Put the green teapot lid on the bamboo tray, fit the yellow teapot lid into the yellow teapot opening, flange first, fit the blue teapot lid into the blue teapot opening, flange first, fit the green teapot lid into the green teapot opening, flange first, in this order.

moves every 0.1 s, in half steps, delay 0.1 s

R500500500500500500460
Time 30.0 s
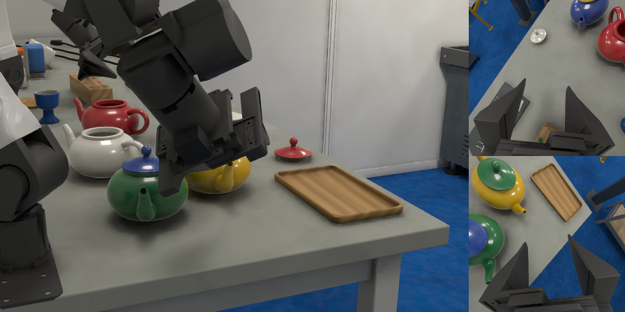C518 R502557430549576543587454481075 L441560586570569482435550443075

R499494504499496496460
R498484513495488491460
R496474525483474483481
R496462536469456473500
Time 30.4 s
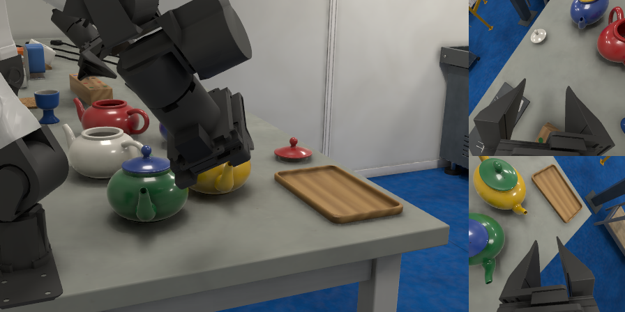C518 R502556432549576544587452486035 L441560586570569482435550443075

R495458540458440466500
R494460543451430464500
R490470544450426467500
R487478547451424471500
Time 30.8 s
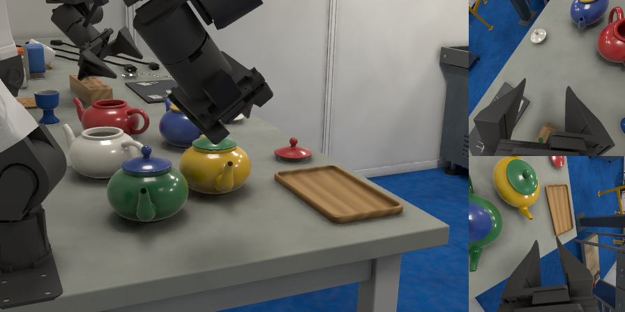C518 R501550439548577543571437532033 L441560586570569482435550443075

R486482550452422473500
R486484550453420475500
R488488551453418475500
R491492552455418476500
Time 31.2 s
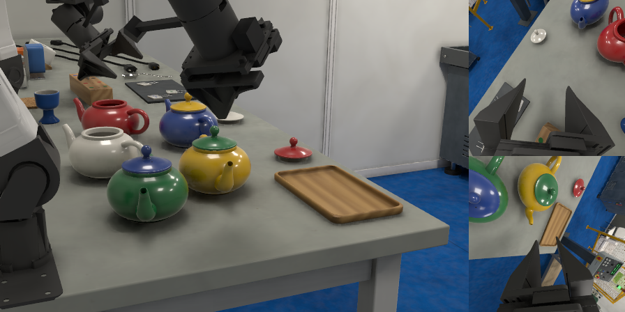C518 R498547449541581541532445577033 L441560586570569482435550443075

R491496552455418476500
R492498550456418478500
R492502548456418478500
R494504549457416479500
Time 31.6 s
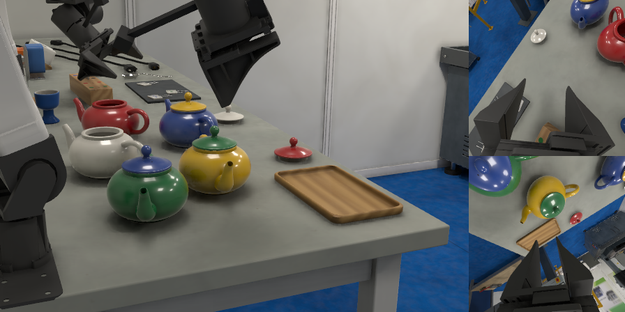C518 R496546458533587537478469592033 L441560586570569482435550443075

R492514550457420481500
R491528546459426487500
R489538534464444496500
R488538519476466504500
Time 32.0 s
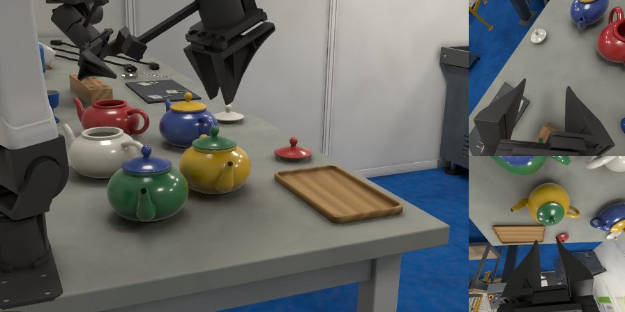C518 R495550467526592529434496575033 L441560586570569482435550443075

R491528510485484505500
R495514504492494503500
hold
hold
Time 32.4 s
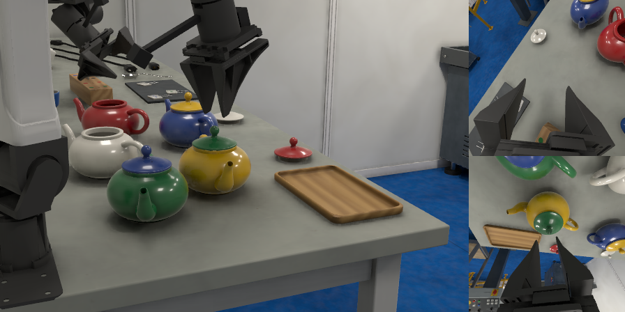C518 R493555469521595523427500568033 L441560586570569482435550443075

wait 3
R498512505501498504500
R494524508502498506500
R497534510502498506500
R499538504
R497540503
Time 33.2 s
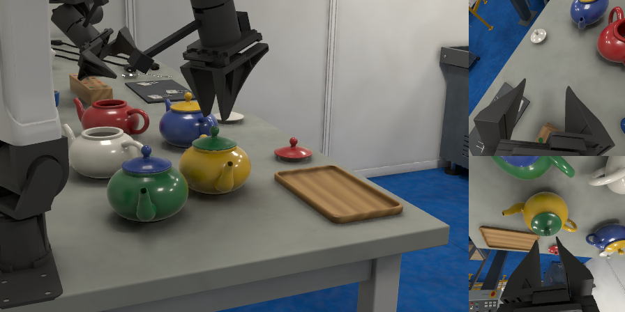C518 R493557470520595525427497568033 L441560586570569482435550443075

R496538499
R496532499
R498526501
R498518501501498502500
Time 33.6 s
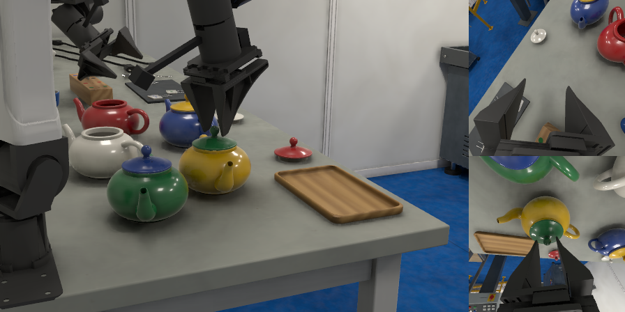C518 R493563470519595525427497568033 L441560586570569482435550443075

hold
hold
hold
R496510501499500503467
hold
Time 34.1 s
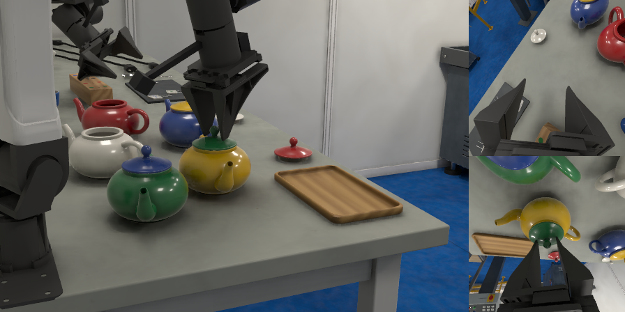C518 R493564470519595525426497568033 L441560586570569482435550443075

hold
R495514498
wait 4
R499488498500500500500
R504462499501500497500
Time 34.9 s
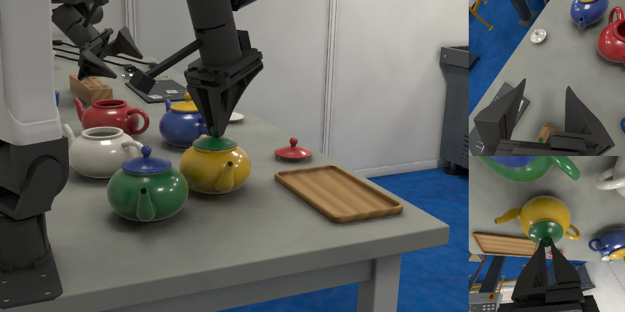C518 R493563470520595526427497568012 L441560586570569482435550443075

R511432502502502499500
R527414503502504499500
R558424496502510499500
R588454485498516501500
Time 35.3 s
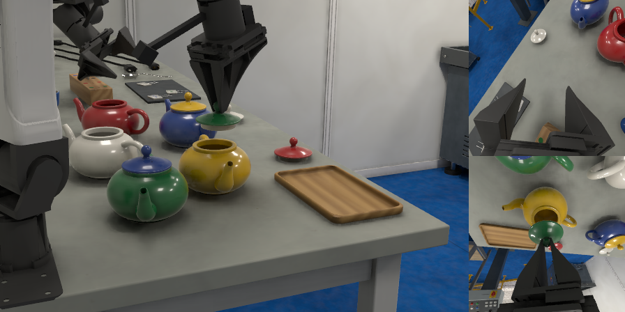C518 R496552470520595525428497569012 L441560586570569482435550443075

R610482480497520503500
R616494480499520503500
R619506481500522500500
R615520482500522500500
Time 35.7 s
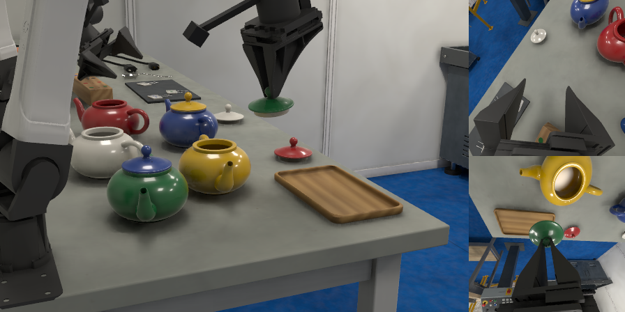C518 R516549467523595522438497578012 L441560586570569482435550443075

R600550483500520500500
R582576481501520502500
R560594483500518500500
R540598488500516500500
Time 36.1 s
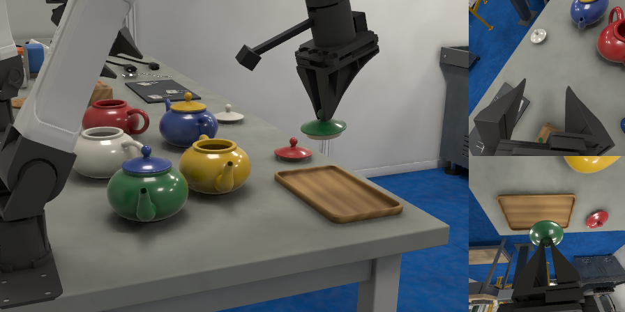C518 R534558465526595519448497585012 L441560586570569482435550443075

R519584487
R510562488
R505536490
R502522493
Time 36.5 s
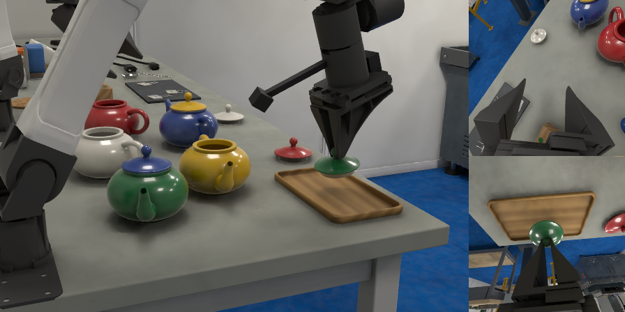C518 R537570463527594518452497588012 L441560586570569482435550443075

hold
hold
R501514496498502505500
R501514496495502510500
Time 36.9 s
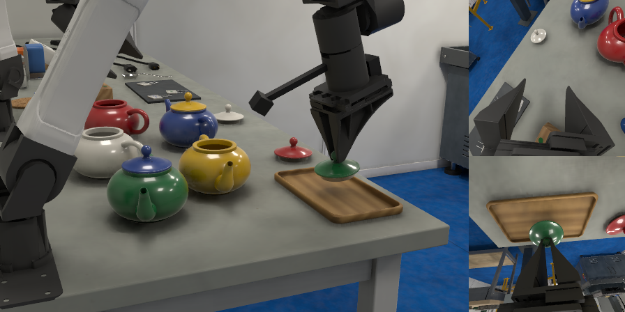C518 R537571463527594518452497588012 L441560586570569482435550443075

R503514497489502517500
R508508499488500519500
R509504501491500516500
R506504500494500513500
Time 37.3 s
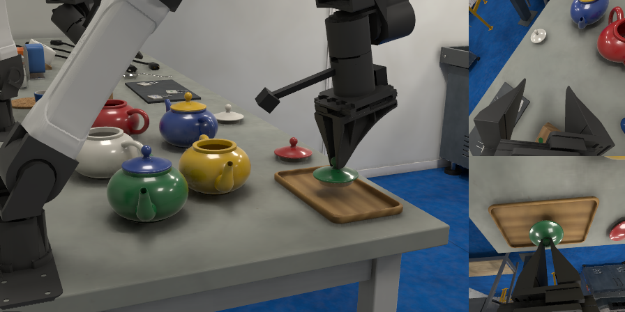C518 R537573463517598512452497588012 L441560586570569482435550443075

hold
R502506499497500503500
hold
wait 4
R501518497
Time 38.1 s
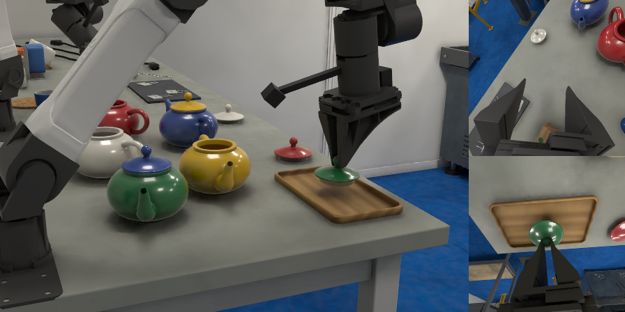C518 R538573463514598511452497588012 L441560586570569482435550443075

R501528497497500503500
R499534496
R497532492
R496530495
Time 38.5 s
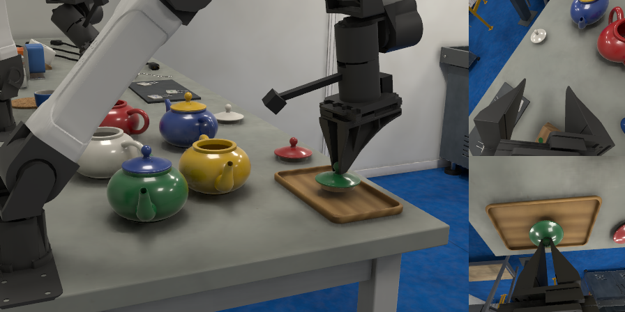C518 R538576463514599510452497588012 L441560586570569482435550443075

R497526497
R499524496
R500524494
R498524494
hold
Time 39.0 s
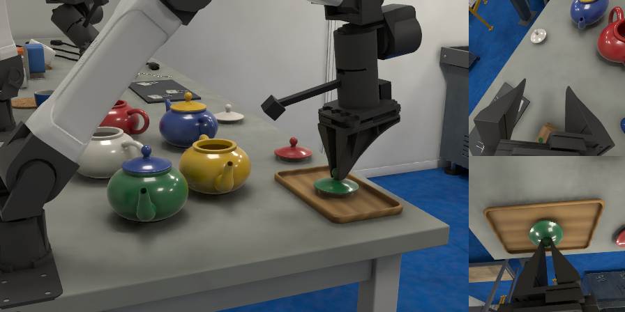C518 R538577463513599510452497588012 L441560586570569482435550443075

hold
R499524496499500503521
hold
hold
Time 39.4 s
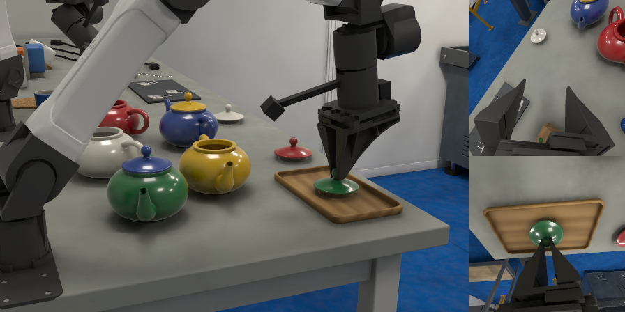C518 R538577463514599510452497588014 L441560586570569482435550443075

R499520496
R499512496
R499498496
R499472498
R501434502499498503500
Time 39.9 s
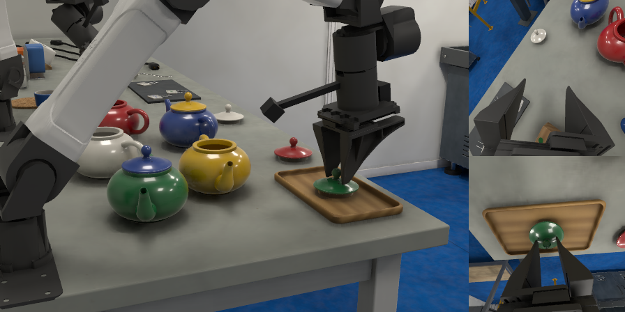C518 R537577463513599510452497588033 L441560586570569482435550443075

R498406511501492497500
R487394522505484496500
R464404541507474495500
R447416566508468493500
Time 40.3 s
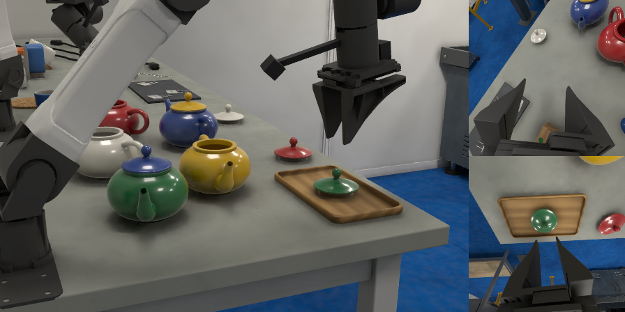C518 R536561465513598512447497585033 L441560586570569482435550443075

R432436584509466490500
R420452592513468489500
R412466593513468489500
R410478592511468490500
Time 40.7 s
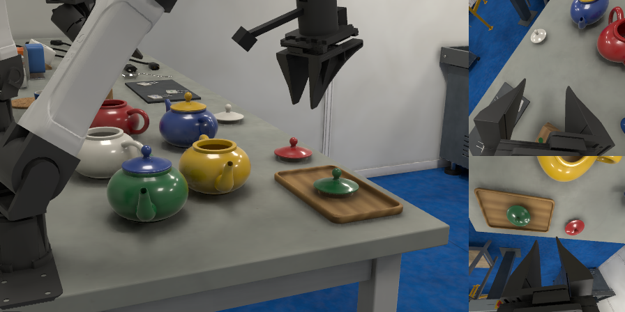C518 R523553480514597520431495572033 L441560586570569482435550443075

R410486594512468492500
R410488592512470492500
R409488594510470492500
R409486596510470492500
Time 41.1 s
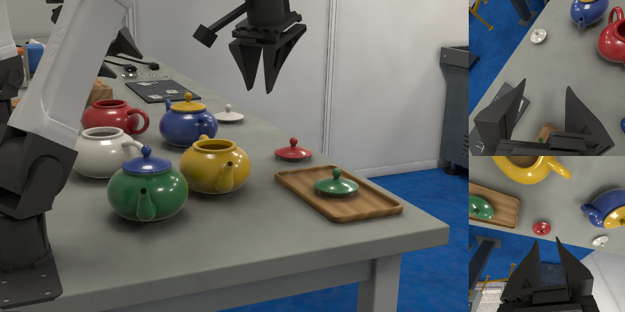C518 R507552498514595529418495557033 L441560586570569482435550443075

R410486598512470492500
R413490601514472491500
R417498600510476492500
R422510590506482494500
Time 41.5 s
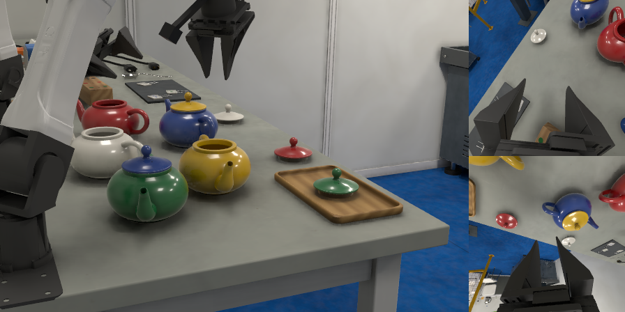C518 R490549515512592538408496539033 L441560586570569482435550443075

R438524571503488497500
R460536542
R479534525
R491524512
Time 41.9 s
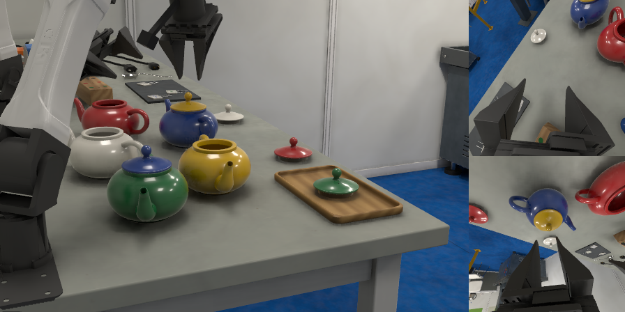C518 R480552526511591541405497532033 L441560586570569482435550443075

R497518503497502499500
hold
hold
hold
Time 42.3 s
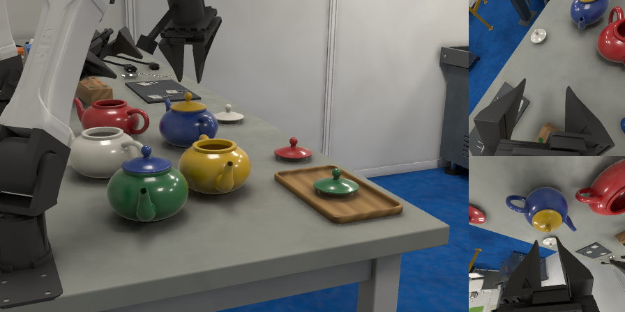C518 R479554527511590541405497532033 L441560586570569482435550443075

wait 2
R495514504499500503500
R494518506501498504500
R494528508501498504500
R496536508
R498534505
R496532506
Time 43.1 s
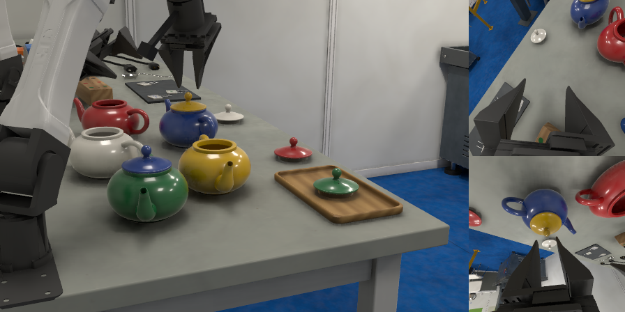C518 R479557527510590542405496532033 L441560586570569482435550443075

R494530502
R496522501
R496514501
hold
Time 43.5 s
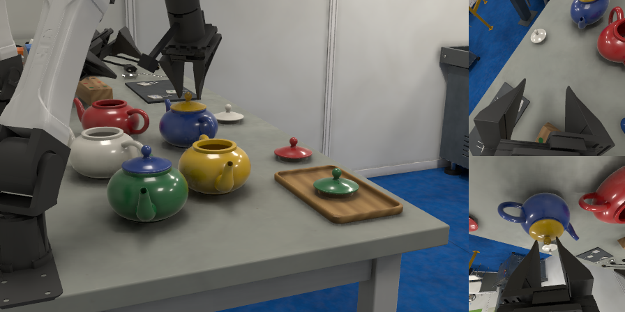C518 R479561528510590542405496532033 L441560586570569482435550443075

hold
hold
R496504501501500502467
hold
hold
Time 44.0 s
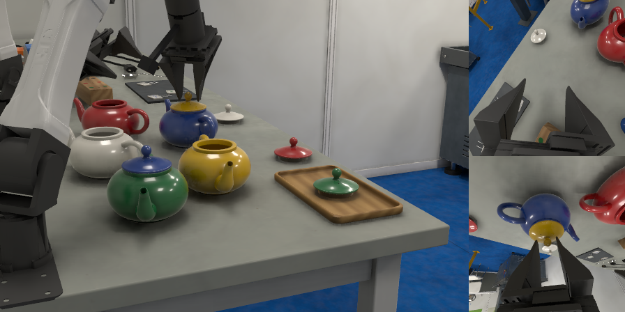C518 R479562528510590542405496532024 L441560586570569482435550443075

hold
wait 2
R500492500
R502476499498500501500
R500446487498502501500
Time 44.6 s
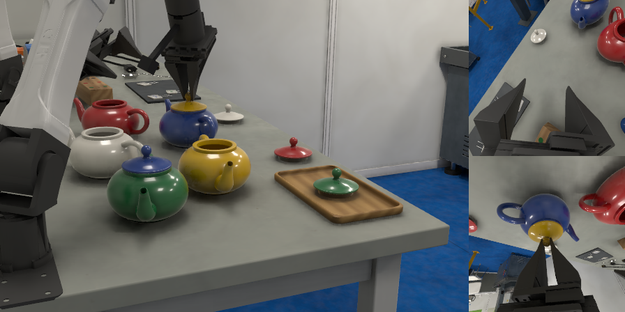C518 R479561527509591541405495532012 L441560586570569482435550443075

R504424469500506500500
R511432435500514500500
R521442405502524499500
R532456382504530499500
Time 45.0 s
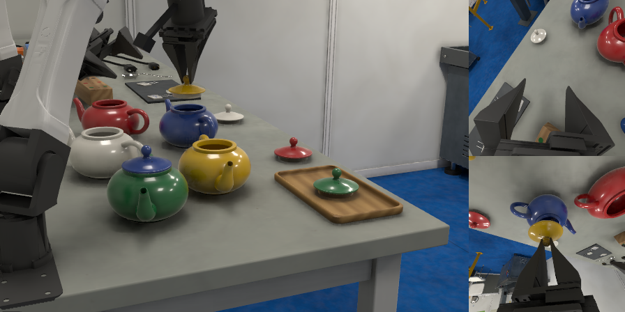C518 R480552521510591539407495536012 L441560586570569482435550443075

R536470375506530498500
R535486377505528496500
R531496380503528497500
R528500384501528497500
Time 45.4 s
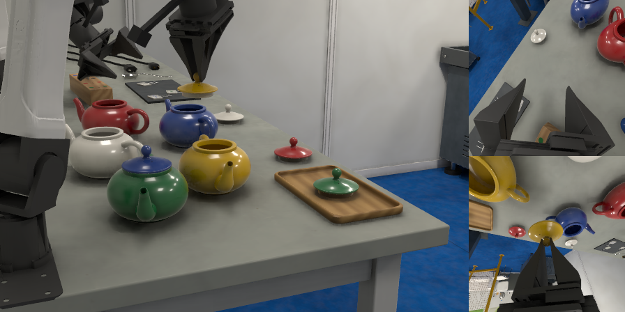C518 R486548498518591538415496552012 L441560586570569482435550443075

R530502383502530499500
R532504389502526499500
R531508402501520497500
R523516432
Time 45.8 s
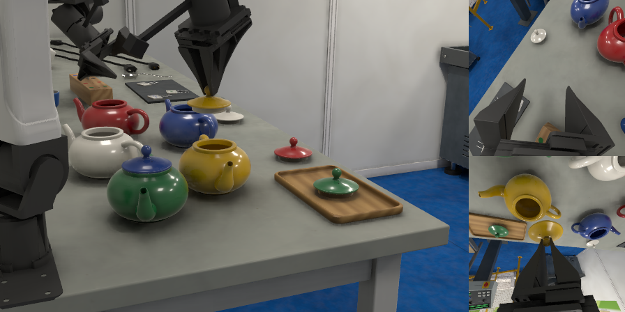C518 R492550477524591533425496566012 L441560586570569482435550443075

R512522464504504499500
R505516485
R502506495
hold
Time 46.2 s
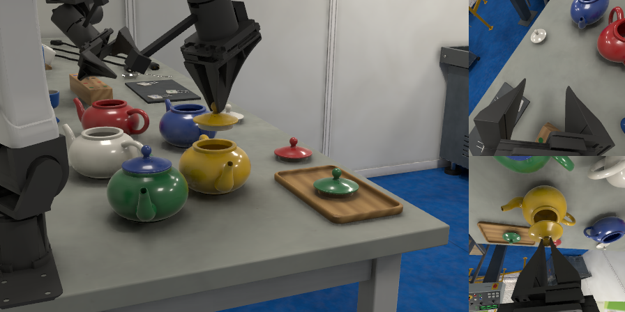C518 R494554470525591532427496568012 L441560586570569482435550443075

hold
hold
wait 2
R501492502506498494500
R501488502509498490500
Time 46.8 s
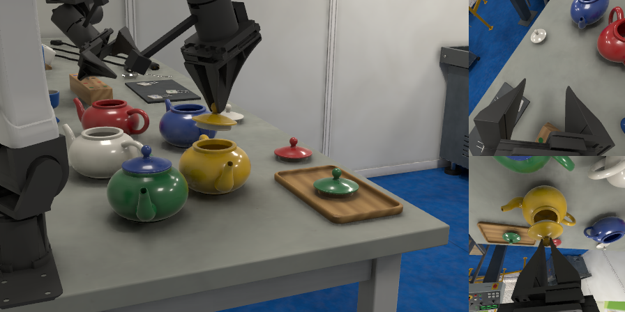C518 R494554470525591532427496568012 L441560586570569482435550443075

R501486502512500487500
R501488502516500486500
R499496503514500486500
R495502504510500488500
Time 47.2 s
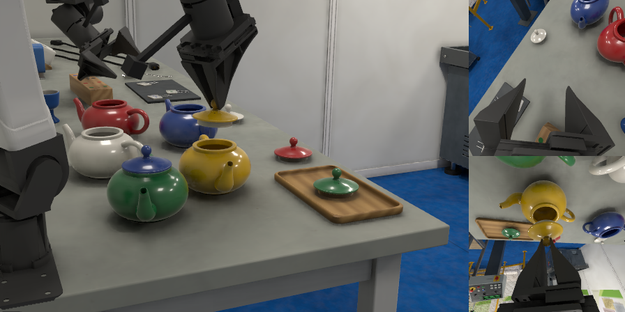C518 R494552470531587539427496568012 L441560586570569482435550443075

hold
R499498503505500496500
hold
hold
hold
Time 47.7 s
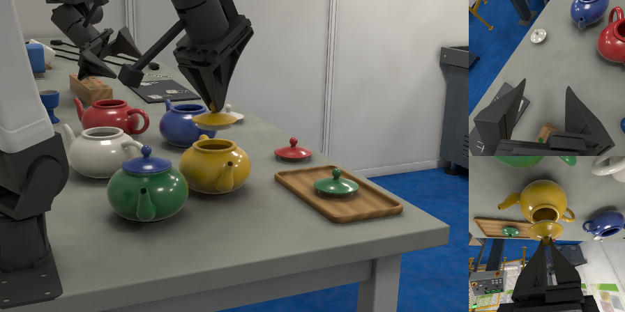C518 R493553470534585541426497568012 L441560586570569482435550443075

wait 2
R499504504504498499500
R499514504
R496526506503498501500
R498534505501498502500
R501536504
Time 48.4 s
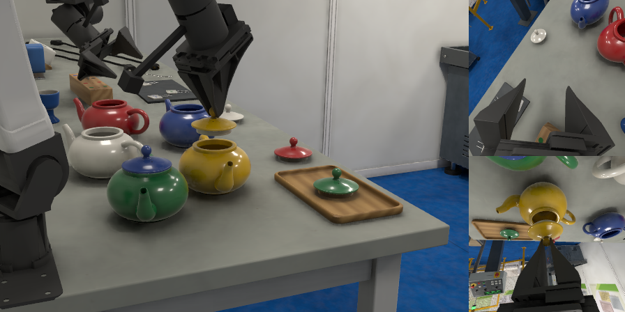C518 R493556470533585541426496567012 L441560586570569482435550443075

R501536504
R499534503
R499532503
R494528500
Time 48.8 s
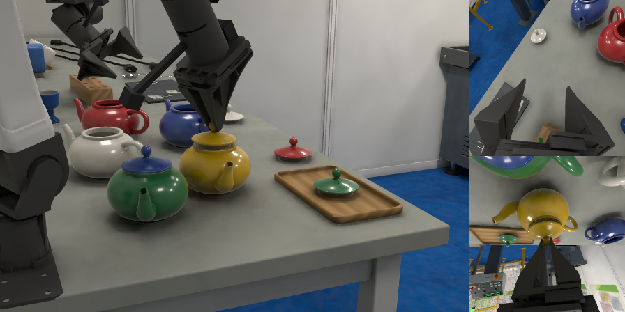C518 R494561470533585542426496567012 L441560586570569482435550443075

R496524499499500503500
hold
hold
R492522496498500505521
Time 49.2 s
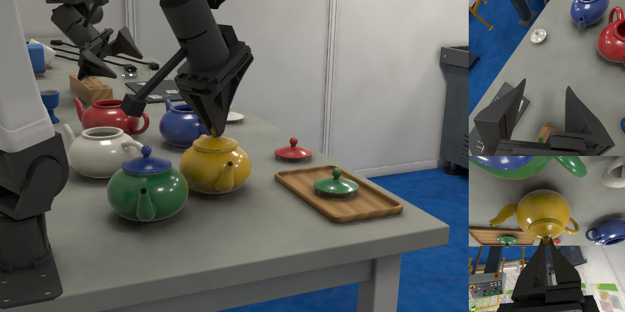C518 R494562471534584542426496567012 L441560586570569482435550443075

hold
R492522496
hold
R494508500
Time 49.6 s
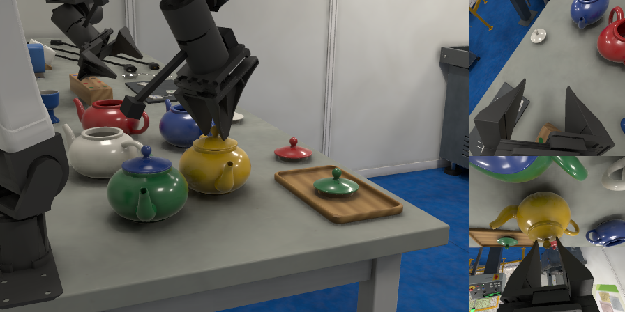C518 R493563470533585542426496567033 L441560586570569482435550443075

R496496501
R494472496
R487440492498504505500
R473424478498510505500
R453428451497518503500
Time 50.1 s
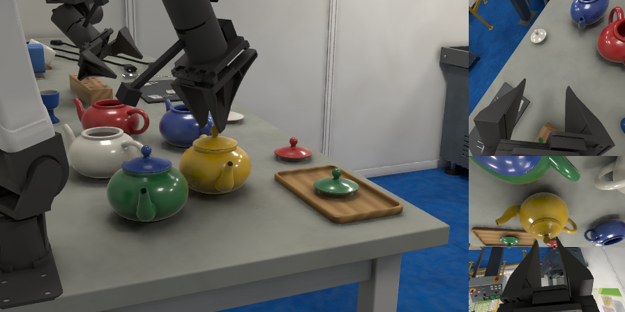C518 R492558469531587539427495568033 L441560586570569482435550443075

R434450428495522504500
R426474418494526506500
R427502416492524507500
R430524417488522508500
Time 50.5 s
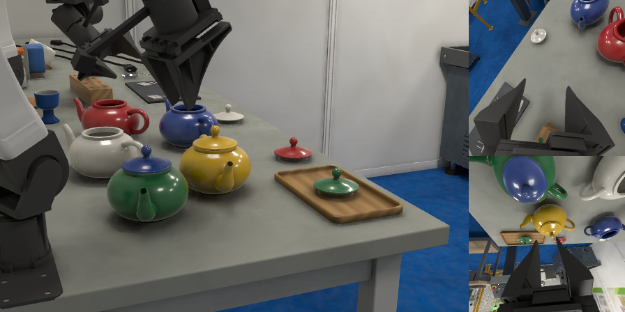C518 R481549456534588532438495578033 L441560586570569482435550443075

R446534432490516508500
R472538457
R492532477
R500520487
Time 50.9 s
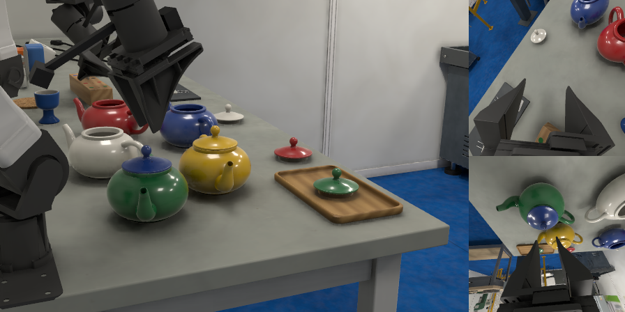C518 R473555446533591525445497583033 L441560586570569482435550443075

hold
R501504497
hold
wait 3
R498512501
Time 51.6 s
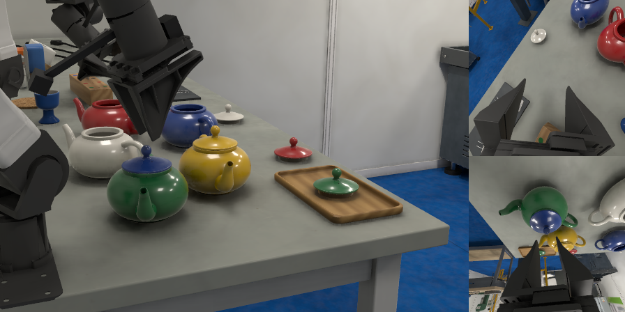C518 R473556445533591525445497584033 L441560586570569482435550443075

R497520503503500501500
R496528501
R496530501
R497528499
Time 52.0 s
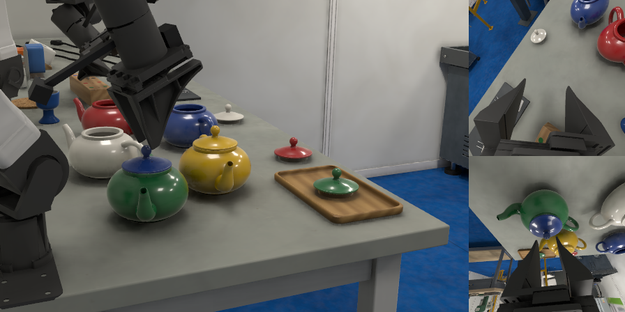C518 R472560445532591525445496583033 L441560586570569482435550443075

R498522501502500499500
R499514503
hold
hold
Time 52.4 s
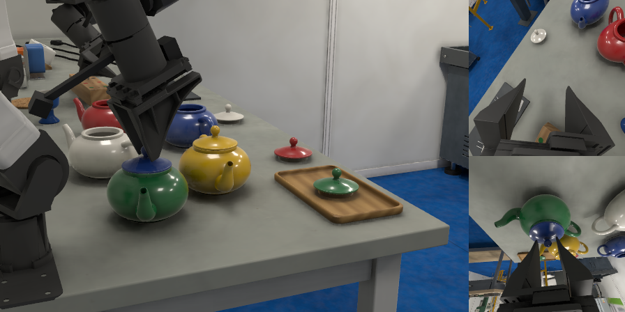C518 R472563445532591525445496583033 L441560586570569482435550443075

R498504501
R498504501502500499467
hold
hold
hold
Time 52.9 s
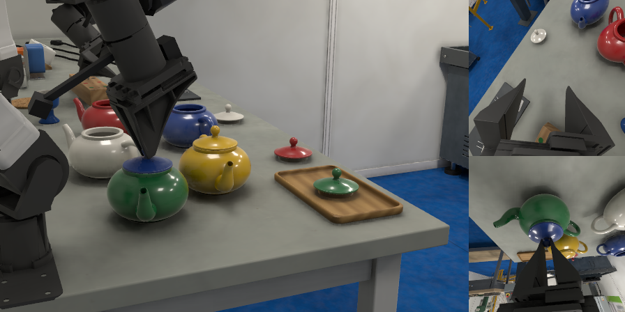C518 R472563445533591526445496583012 L441560586570569482435550443075

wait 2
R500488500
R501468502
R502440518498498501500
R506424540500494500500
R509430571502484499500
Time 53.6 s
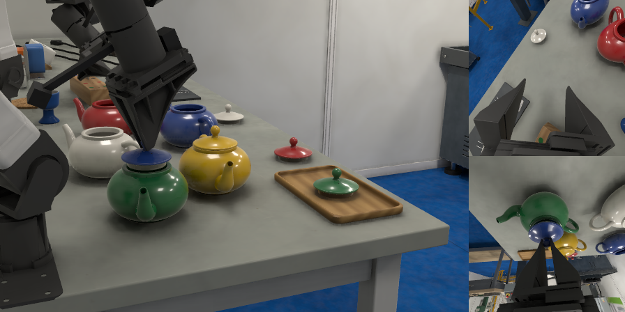C518 R472558445532591525445496583012 L441560586570569482435550443075

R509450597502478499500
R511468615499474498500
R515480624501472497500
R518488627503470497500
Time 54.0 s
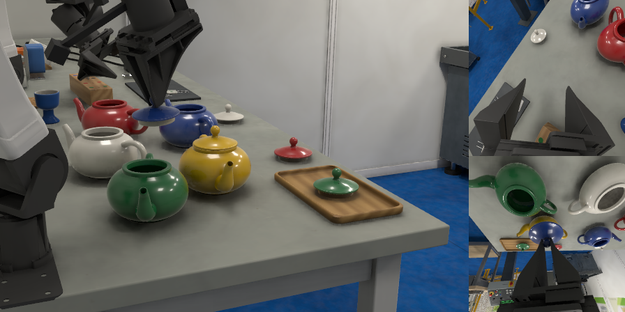C518 R473549462528592529434496575012 L441560586570569482435550443075

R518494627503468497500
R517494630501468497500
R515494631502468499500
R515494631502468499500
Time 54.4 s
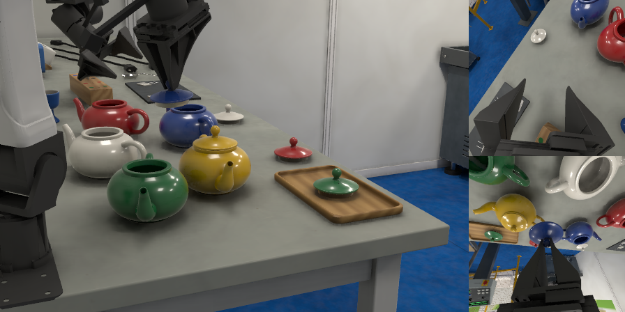C518 R476548484523591534421497562012 L441560586570569482435550443075

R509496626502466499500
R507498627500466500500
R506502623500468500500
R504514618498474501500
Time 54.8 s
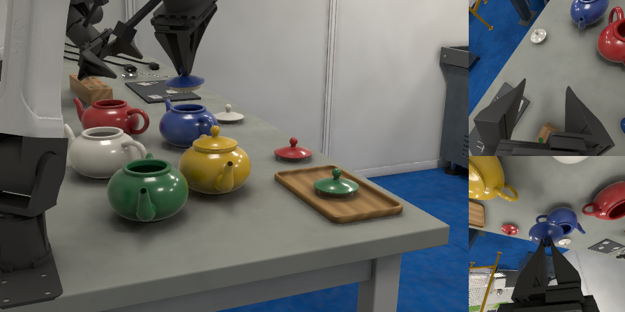C518 R479547507517590539411497545012 L441560586570569482435550443075

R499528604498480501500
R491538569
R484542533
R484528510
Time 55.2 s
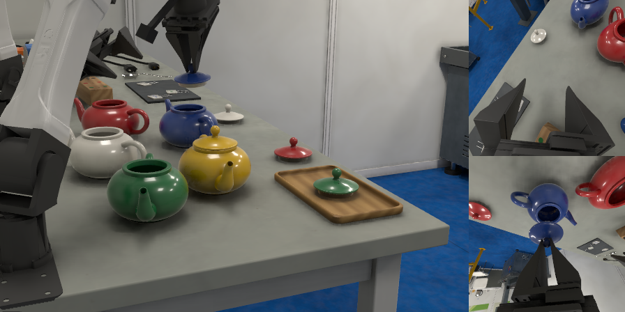C518 R480550527512590541406497534012 L441560586570569482435550443075

hold
R495508504
hold
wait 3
R494510502
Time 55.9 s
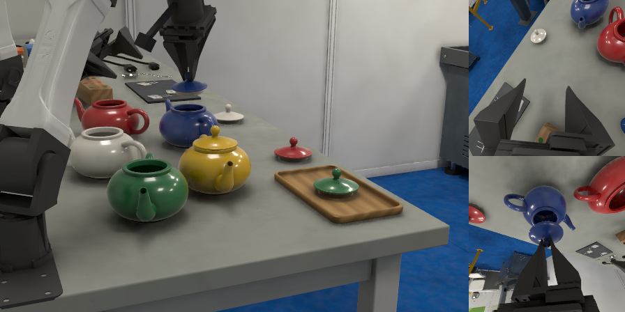C518 R479553527512591541406497533012 L441560586570569482435550443075

R494516500503498501500
R491522499
R490518497
R494506500
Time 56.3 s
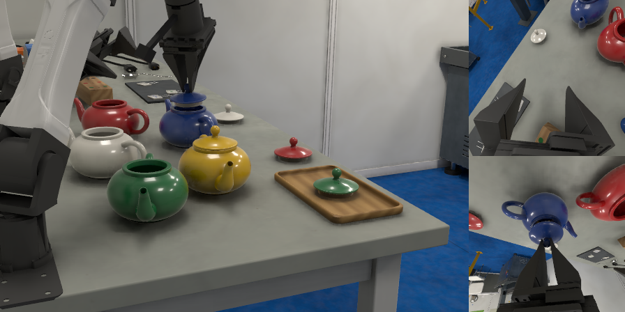C518 R478559527510592539406497533012 L441560586570569482435550443075

R495500504
R494502502
R496504499
R495506498
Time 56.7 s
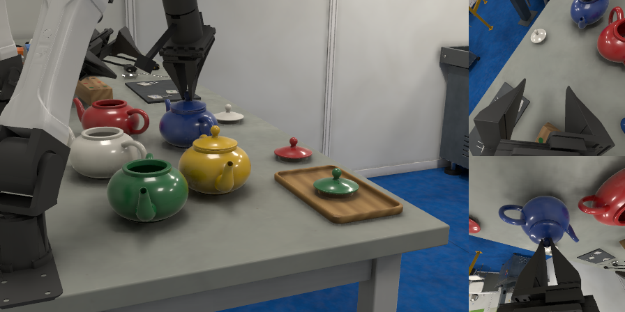C518 R478561527511591541406497533012 L441560586570569482435550443075

R495510498
hold
hold
R495510498499498503521
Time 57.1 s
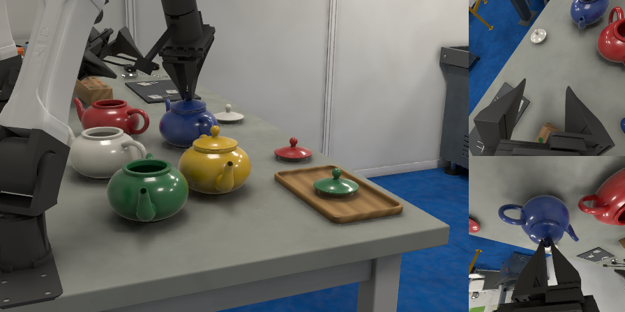C518 R478561527512590542406497533012 L441560586570569482435550443075

hold
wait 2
R496506499
R496496499
R501480497
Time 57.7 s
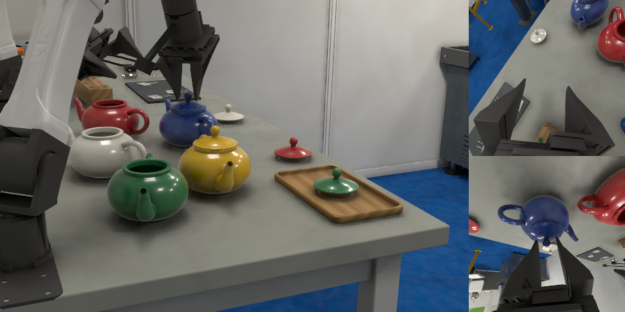C518 R478561527511590542406496533033 L441560586570569482435550443075

R513452489498500501500
R526434478500502500500
R553444451501512502500
R573466425497522503500
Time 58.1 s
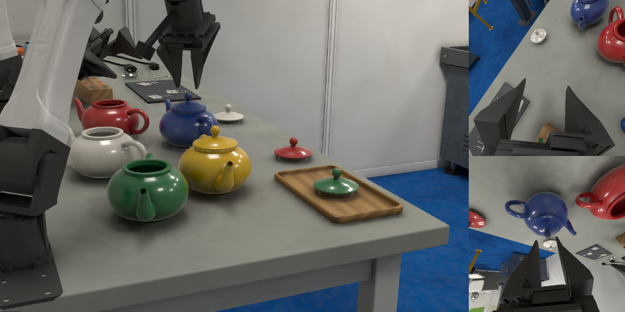C518 R480554525511590541406497533033 L441560586570569482435550443075

R582474409497528503500
R581480405499528503500
R579484401499530503500
R577488402499530503500
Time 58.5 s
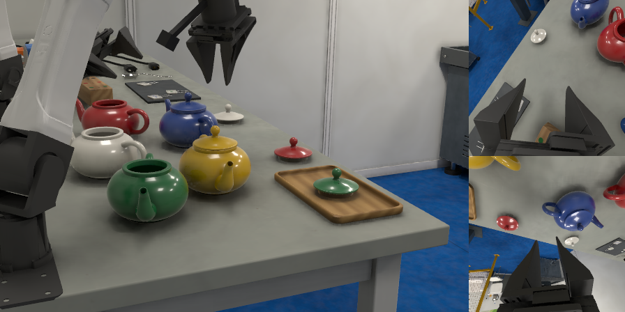C518 R495551510516592536413496548033 L441560586570569482435550443075

R577488407499530503500
R573490408499530503500
R575492407499530503500
R572496404498530505500
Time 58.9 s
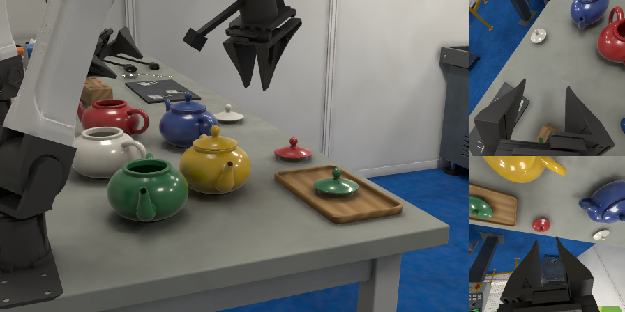C518 R511550494522593531424496565033 L441560586570569482435550443075

R574500399498532505500
R574506399498532505500
R572526410497530503500
R565552421497528503500
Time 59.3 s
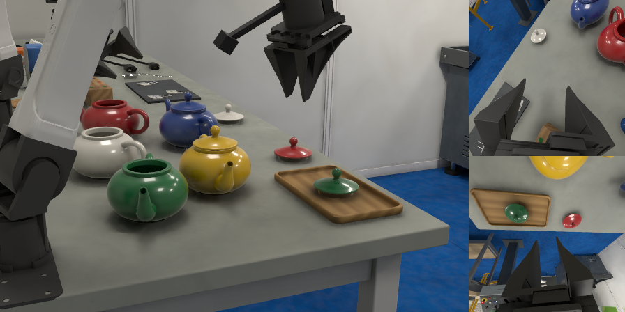C518 R525551476526594524439496579033 L441560586570569482435550443075

R549582442497520503500
R529602458498514505500
R517592471498510505500
R510568480
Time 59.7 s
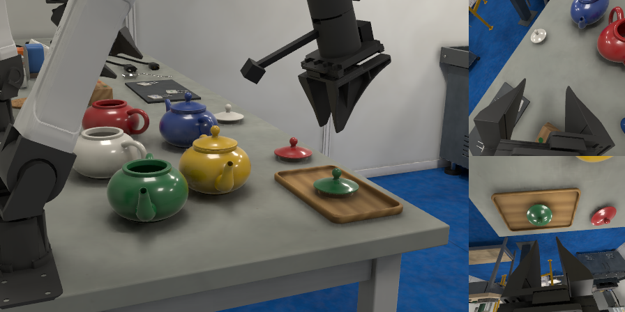C518 R535562465529594520451496587033 L441560586570569482435550443075

R506538487
hold
hold
hold
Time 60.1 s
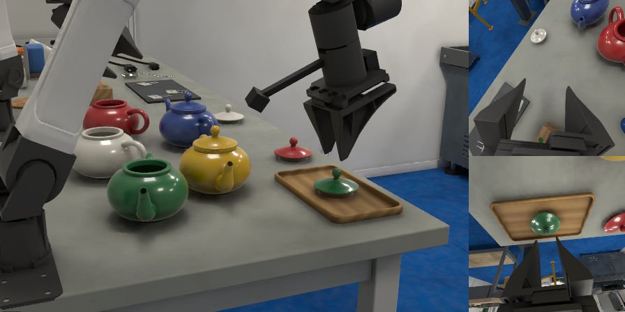C518 R536569463529594519453497588033 L441560586570569482435550443075

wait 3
R501522497
R504530499
R506538498
R506542498
R504544499
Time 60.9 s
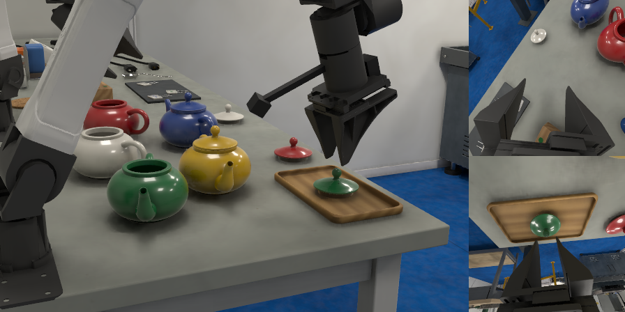C518 R537571463528594519453497588033 L441560586570569482435550443075

R501542497
R501534496
R501528496
hold
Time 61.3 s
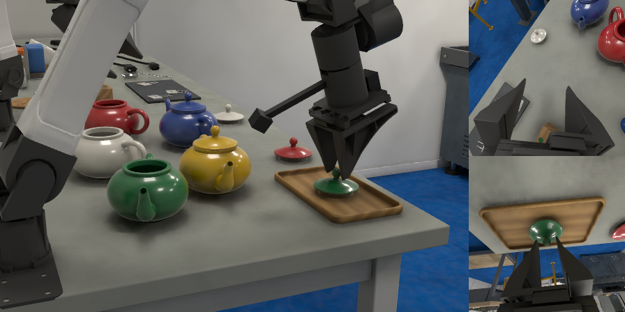C518 R538576463528594519453497588033 L441560586570569482435550443075

R499518496
hold
hold
R498516494497500503467
hold
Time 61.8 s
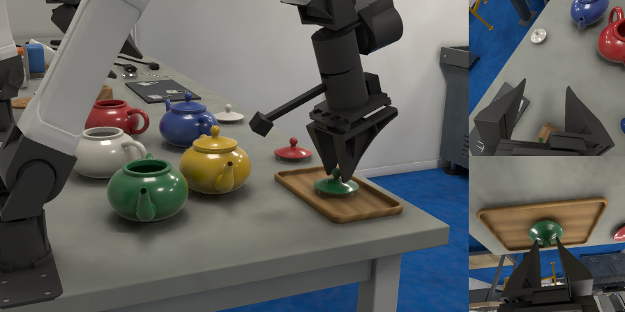C518 R538577463529594519453497588033 L441560586570569482435550443075

hold
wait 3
R501486497500500500500
R504456499501500497500
R504428499
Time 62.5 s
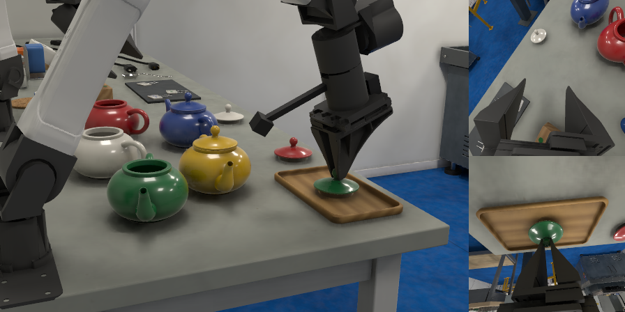C518 R538577463529594519453497588012 L441560586570569482435550443075

R501406497501498497500
R490390495501494497500
R474382492501488497500
R452390483502486495500
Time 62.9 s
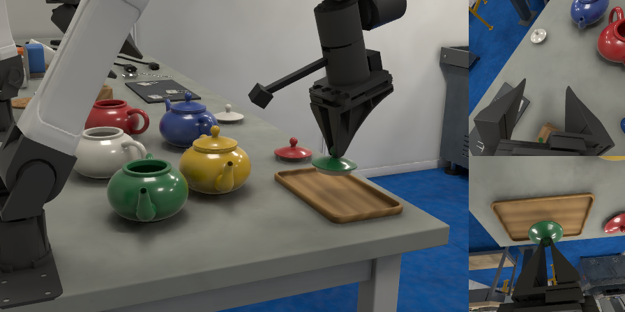C518 R536566463526595518451497587012 L441560586570569482435550443075

R430402476502486495500
R403426473502484495500
R382454472504484499500
R372482469503482501500
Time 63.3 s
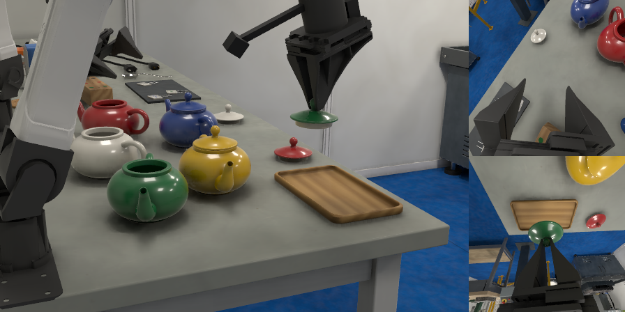C518 R525549459527594521445497583012 L441560586570569482435550443075

R375498466502484499500
R384504467501484497500
R387504470501484497500
R385506471501484497500
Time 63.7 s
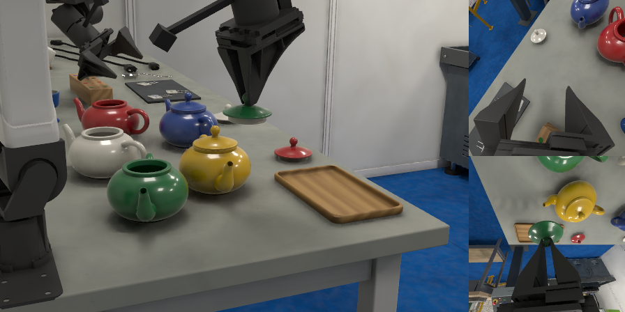C518 R502547452524594523437497578012 L441560586570569482435550443075

R381510470501484497500
R387514470502488499500
R401520474500492500500
R433530484
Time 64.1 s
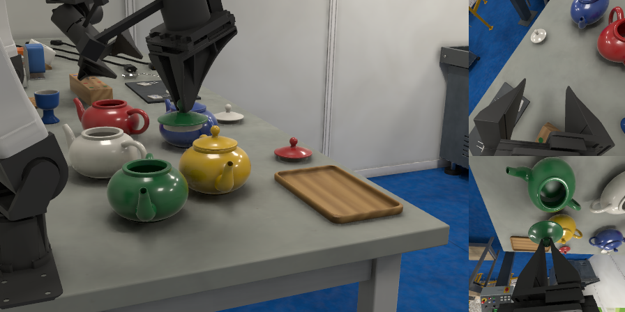C518 R481548447523594527430496571012 L441560586570569482435550443075

R462534495
R485526501
hold
hold
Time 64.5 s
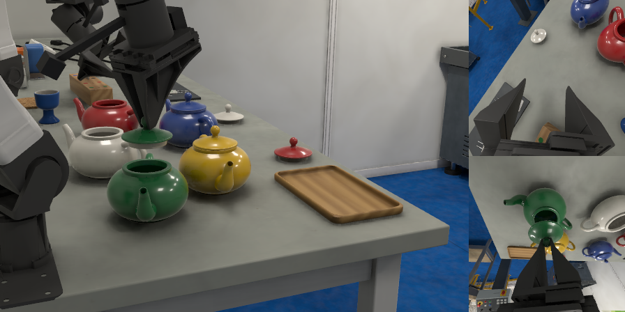C518 R472553445521594526429496570012 L441560586570569482435550443075

hold
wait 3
R499508503502500499500
R498518505504500501500
R498526505
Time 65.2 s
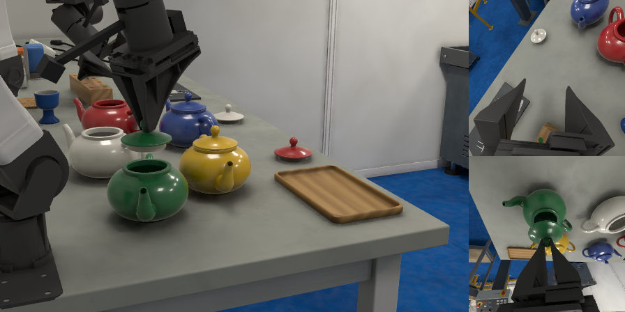C518 R472554445521594527429496570012 L441560586570569482435550443075

R499528503
R501526502502500499500
R499524503
R499526503
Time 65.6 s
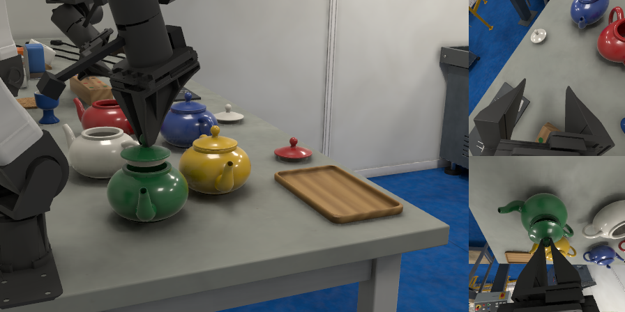C518 R472559445520594527429495570012 L441560586570569482435550443075

R498526501
R498522501
R496516501
hold
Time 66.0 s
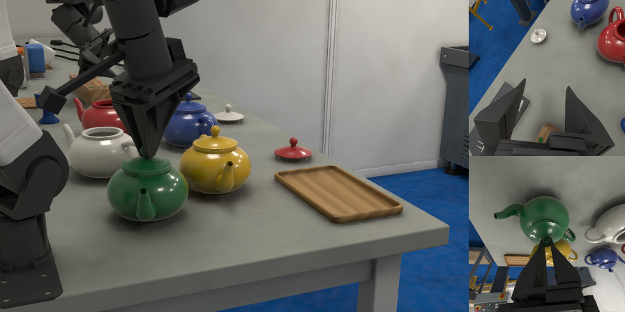C518 R472563445521594528429495570012 L441560586570569482435550443075

hold
R496512501501500502531
hold
hold
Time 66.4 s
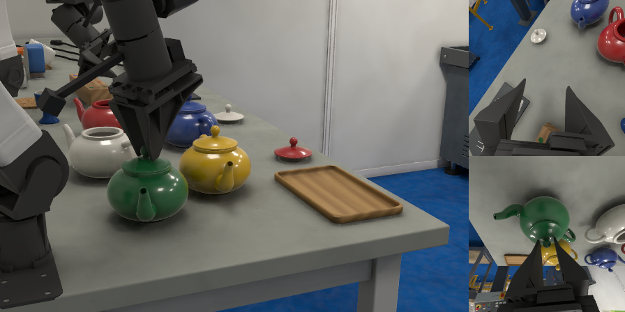C518 R471563446521593529429495570037 L441560586570569482435550443075

hold
R499508498
R499498496
R499480496
R499448496
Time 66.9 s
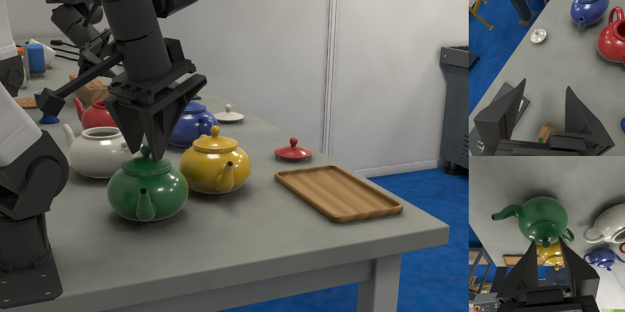C518 R471563445520594529429494570043 L441560586570569482435550443075

R508416497499502498500
R526404489499510498500
R545410477499522498500
R557432465500534500500
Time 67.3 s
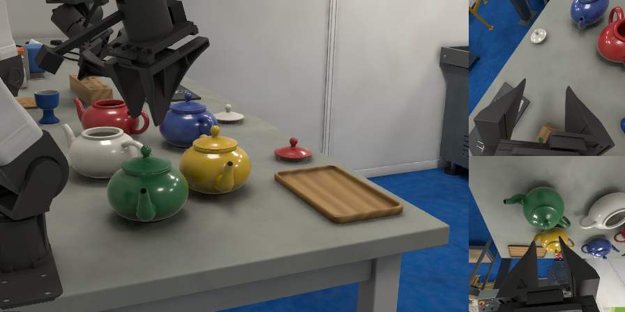C518 R474549444522594527431495573043 L441560586570569482435550443075

R560454459500538500500
R555470459498538501500
R551478465500536500500
R539484473500528500500
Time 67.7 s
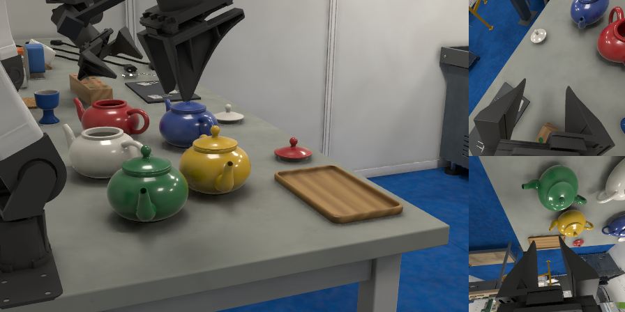C518 R484541437528594521450495587043 L441560586570569482435550443075

R527488480500520500500
R515492488
hold
hold
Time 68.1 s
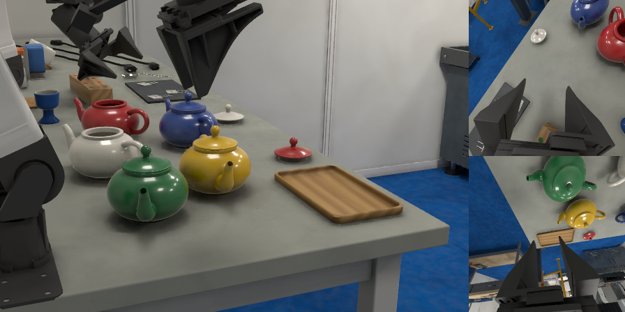C518 R489540434530593519460495591043 L441560586570569482435550443075

hold
hold
hold
hold
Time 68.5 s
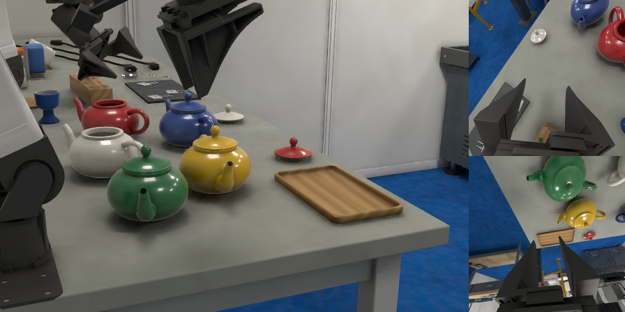C518 R489540434530593519460495591043 L441560586570569482435550443075

hold
hold
hold
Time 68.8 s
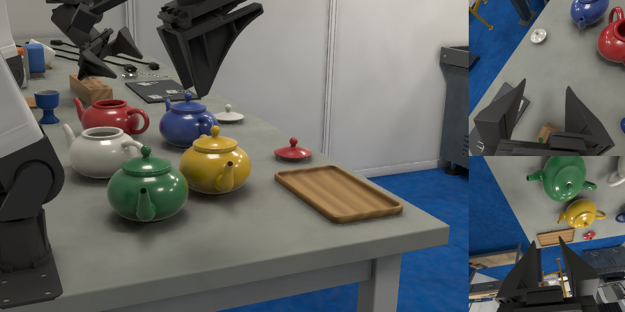C518 R489540434530593519460495591043 L441560586570569482435550443075

hold
hold
hold
hold
hold
hold
hold
hold
hold
hold
hold
hold
hold
hold
hold
hold
hold
hold
hold
hold
hold
hold
hold
hold
hold
hold
hold
hold
hold
hold
hold
hold
hold
hold
hold
hold
hold
hold
hold
hold
hold
hold
hold
hold
hold
hold
hold
hold
hold
hold
hold
hold
R501496497499504503500
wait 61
R501498497
done
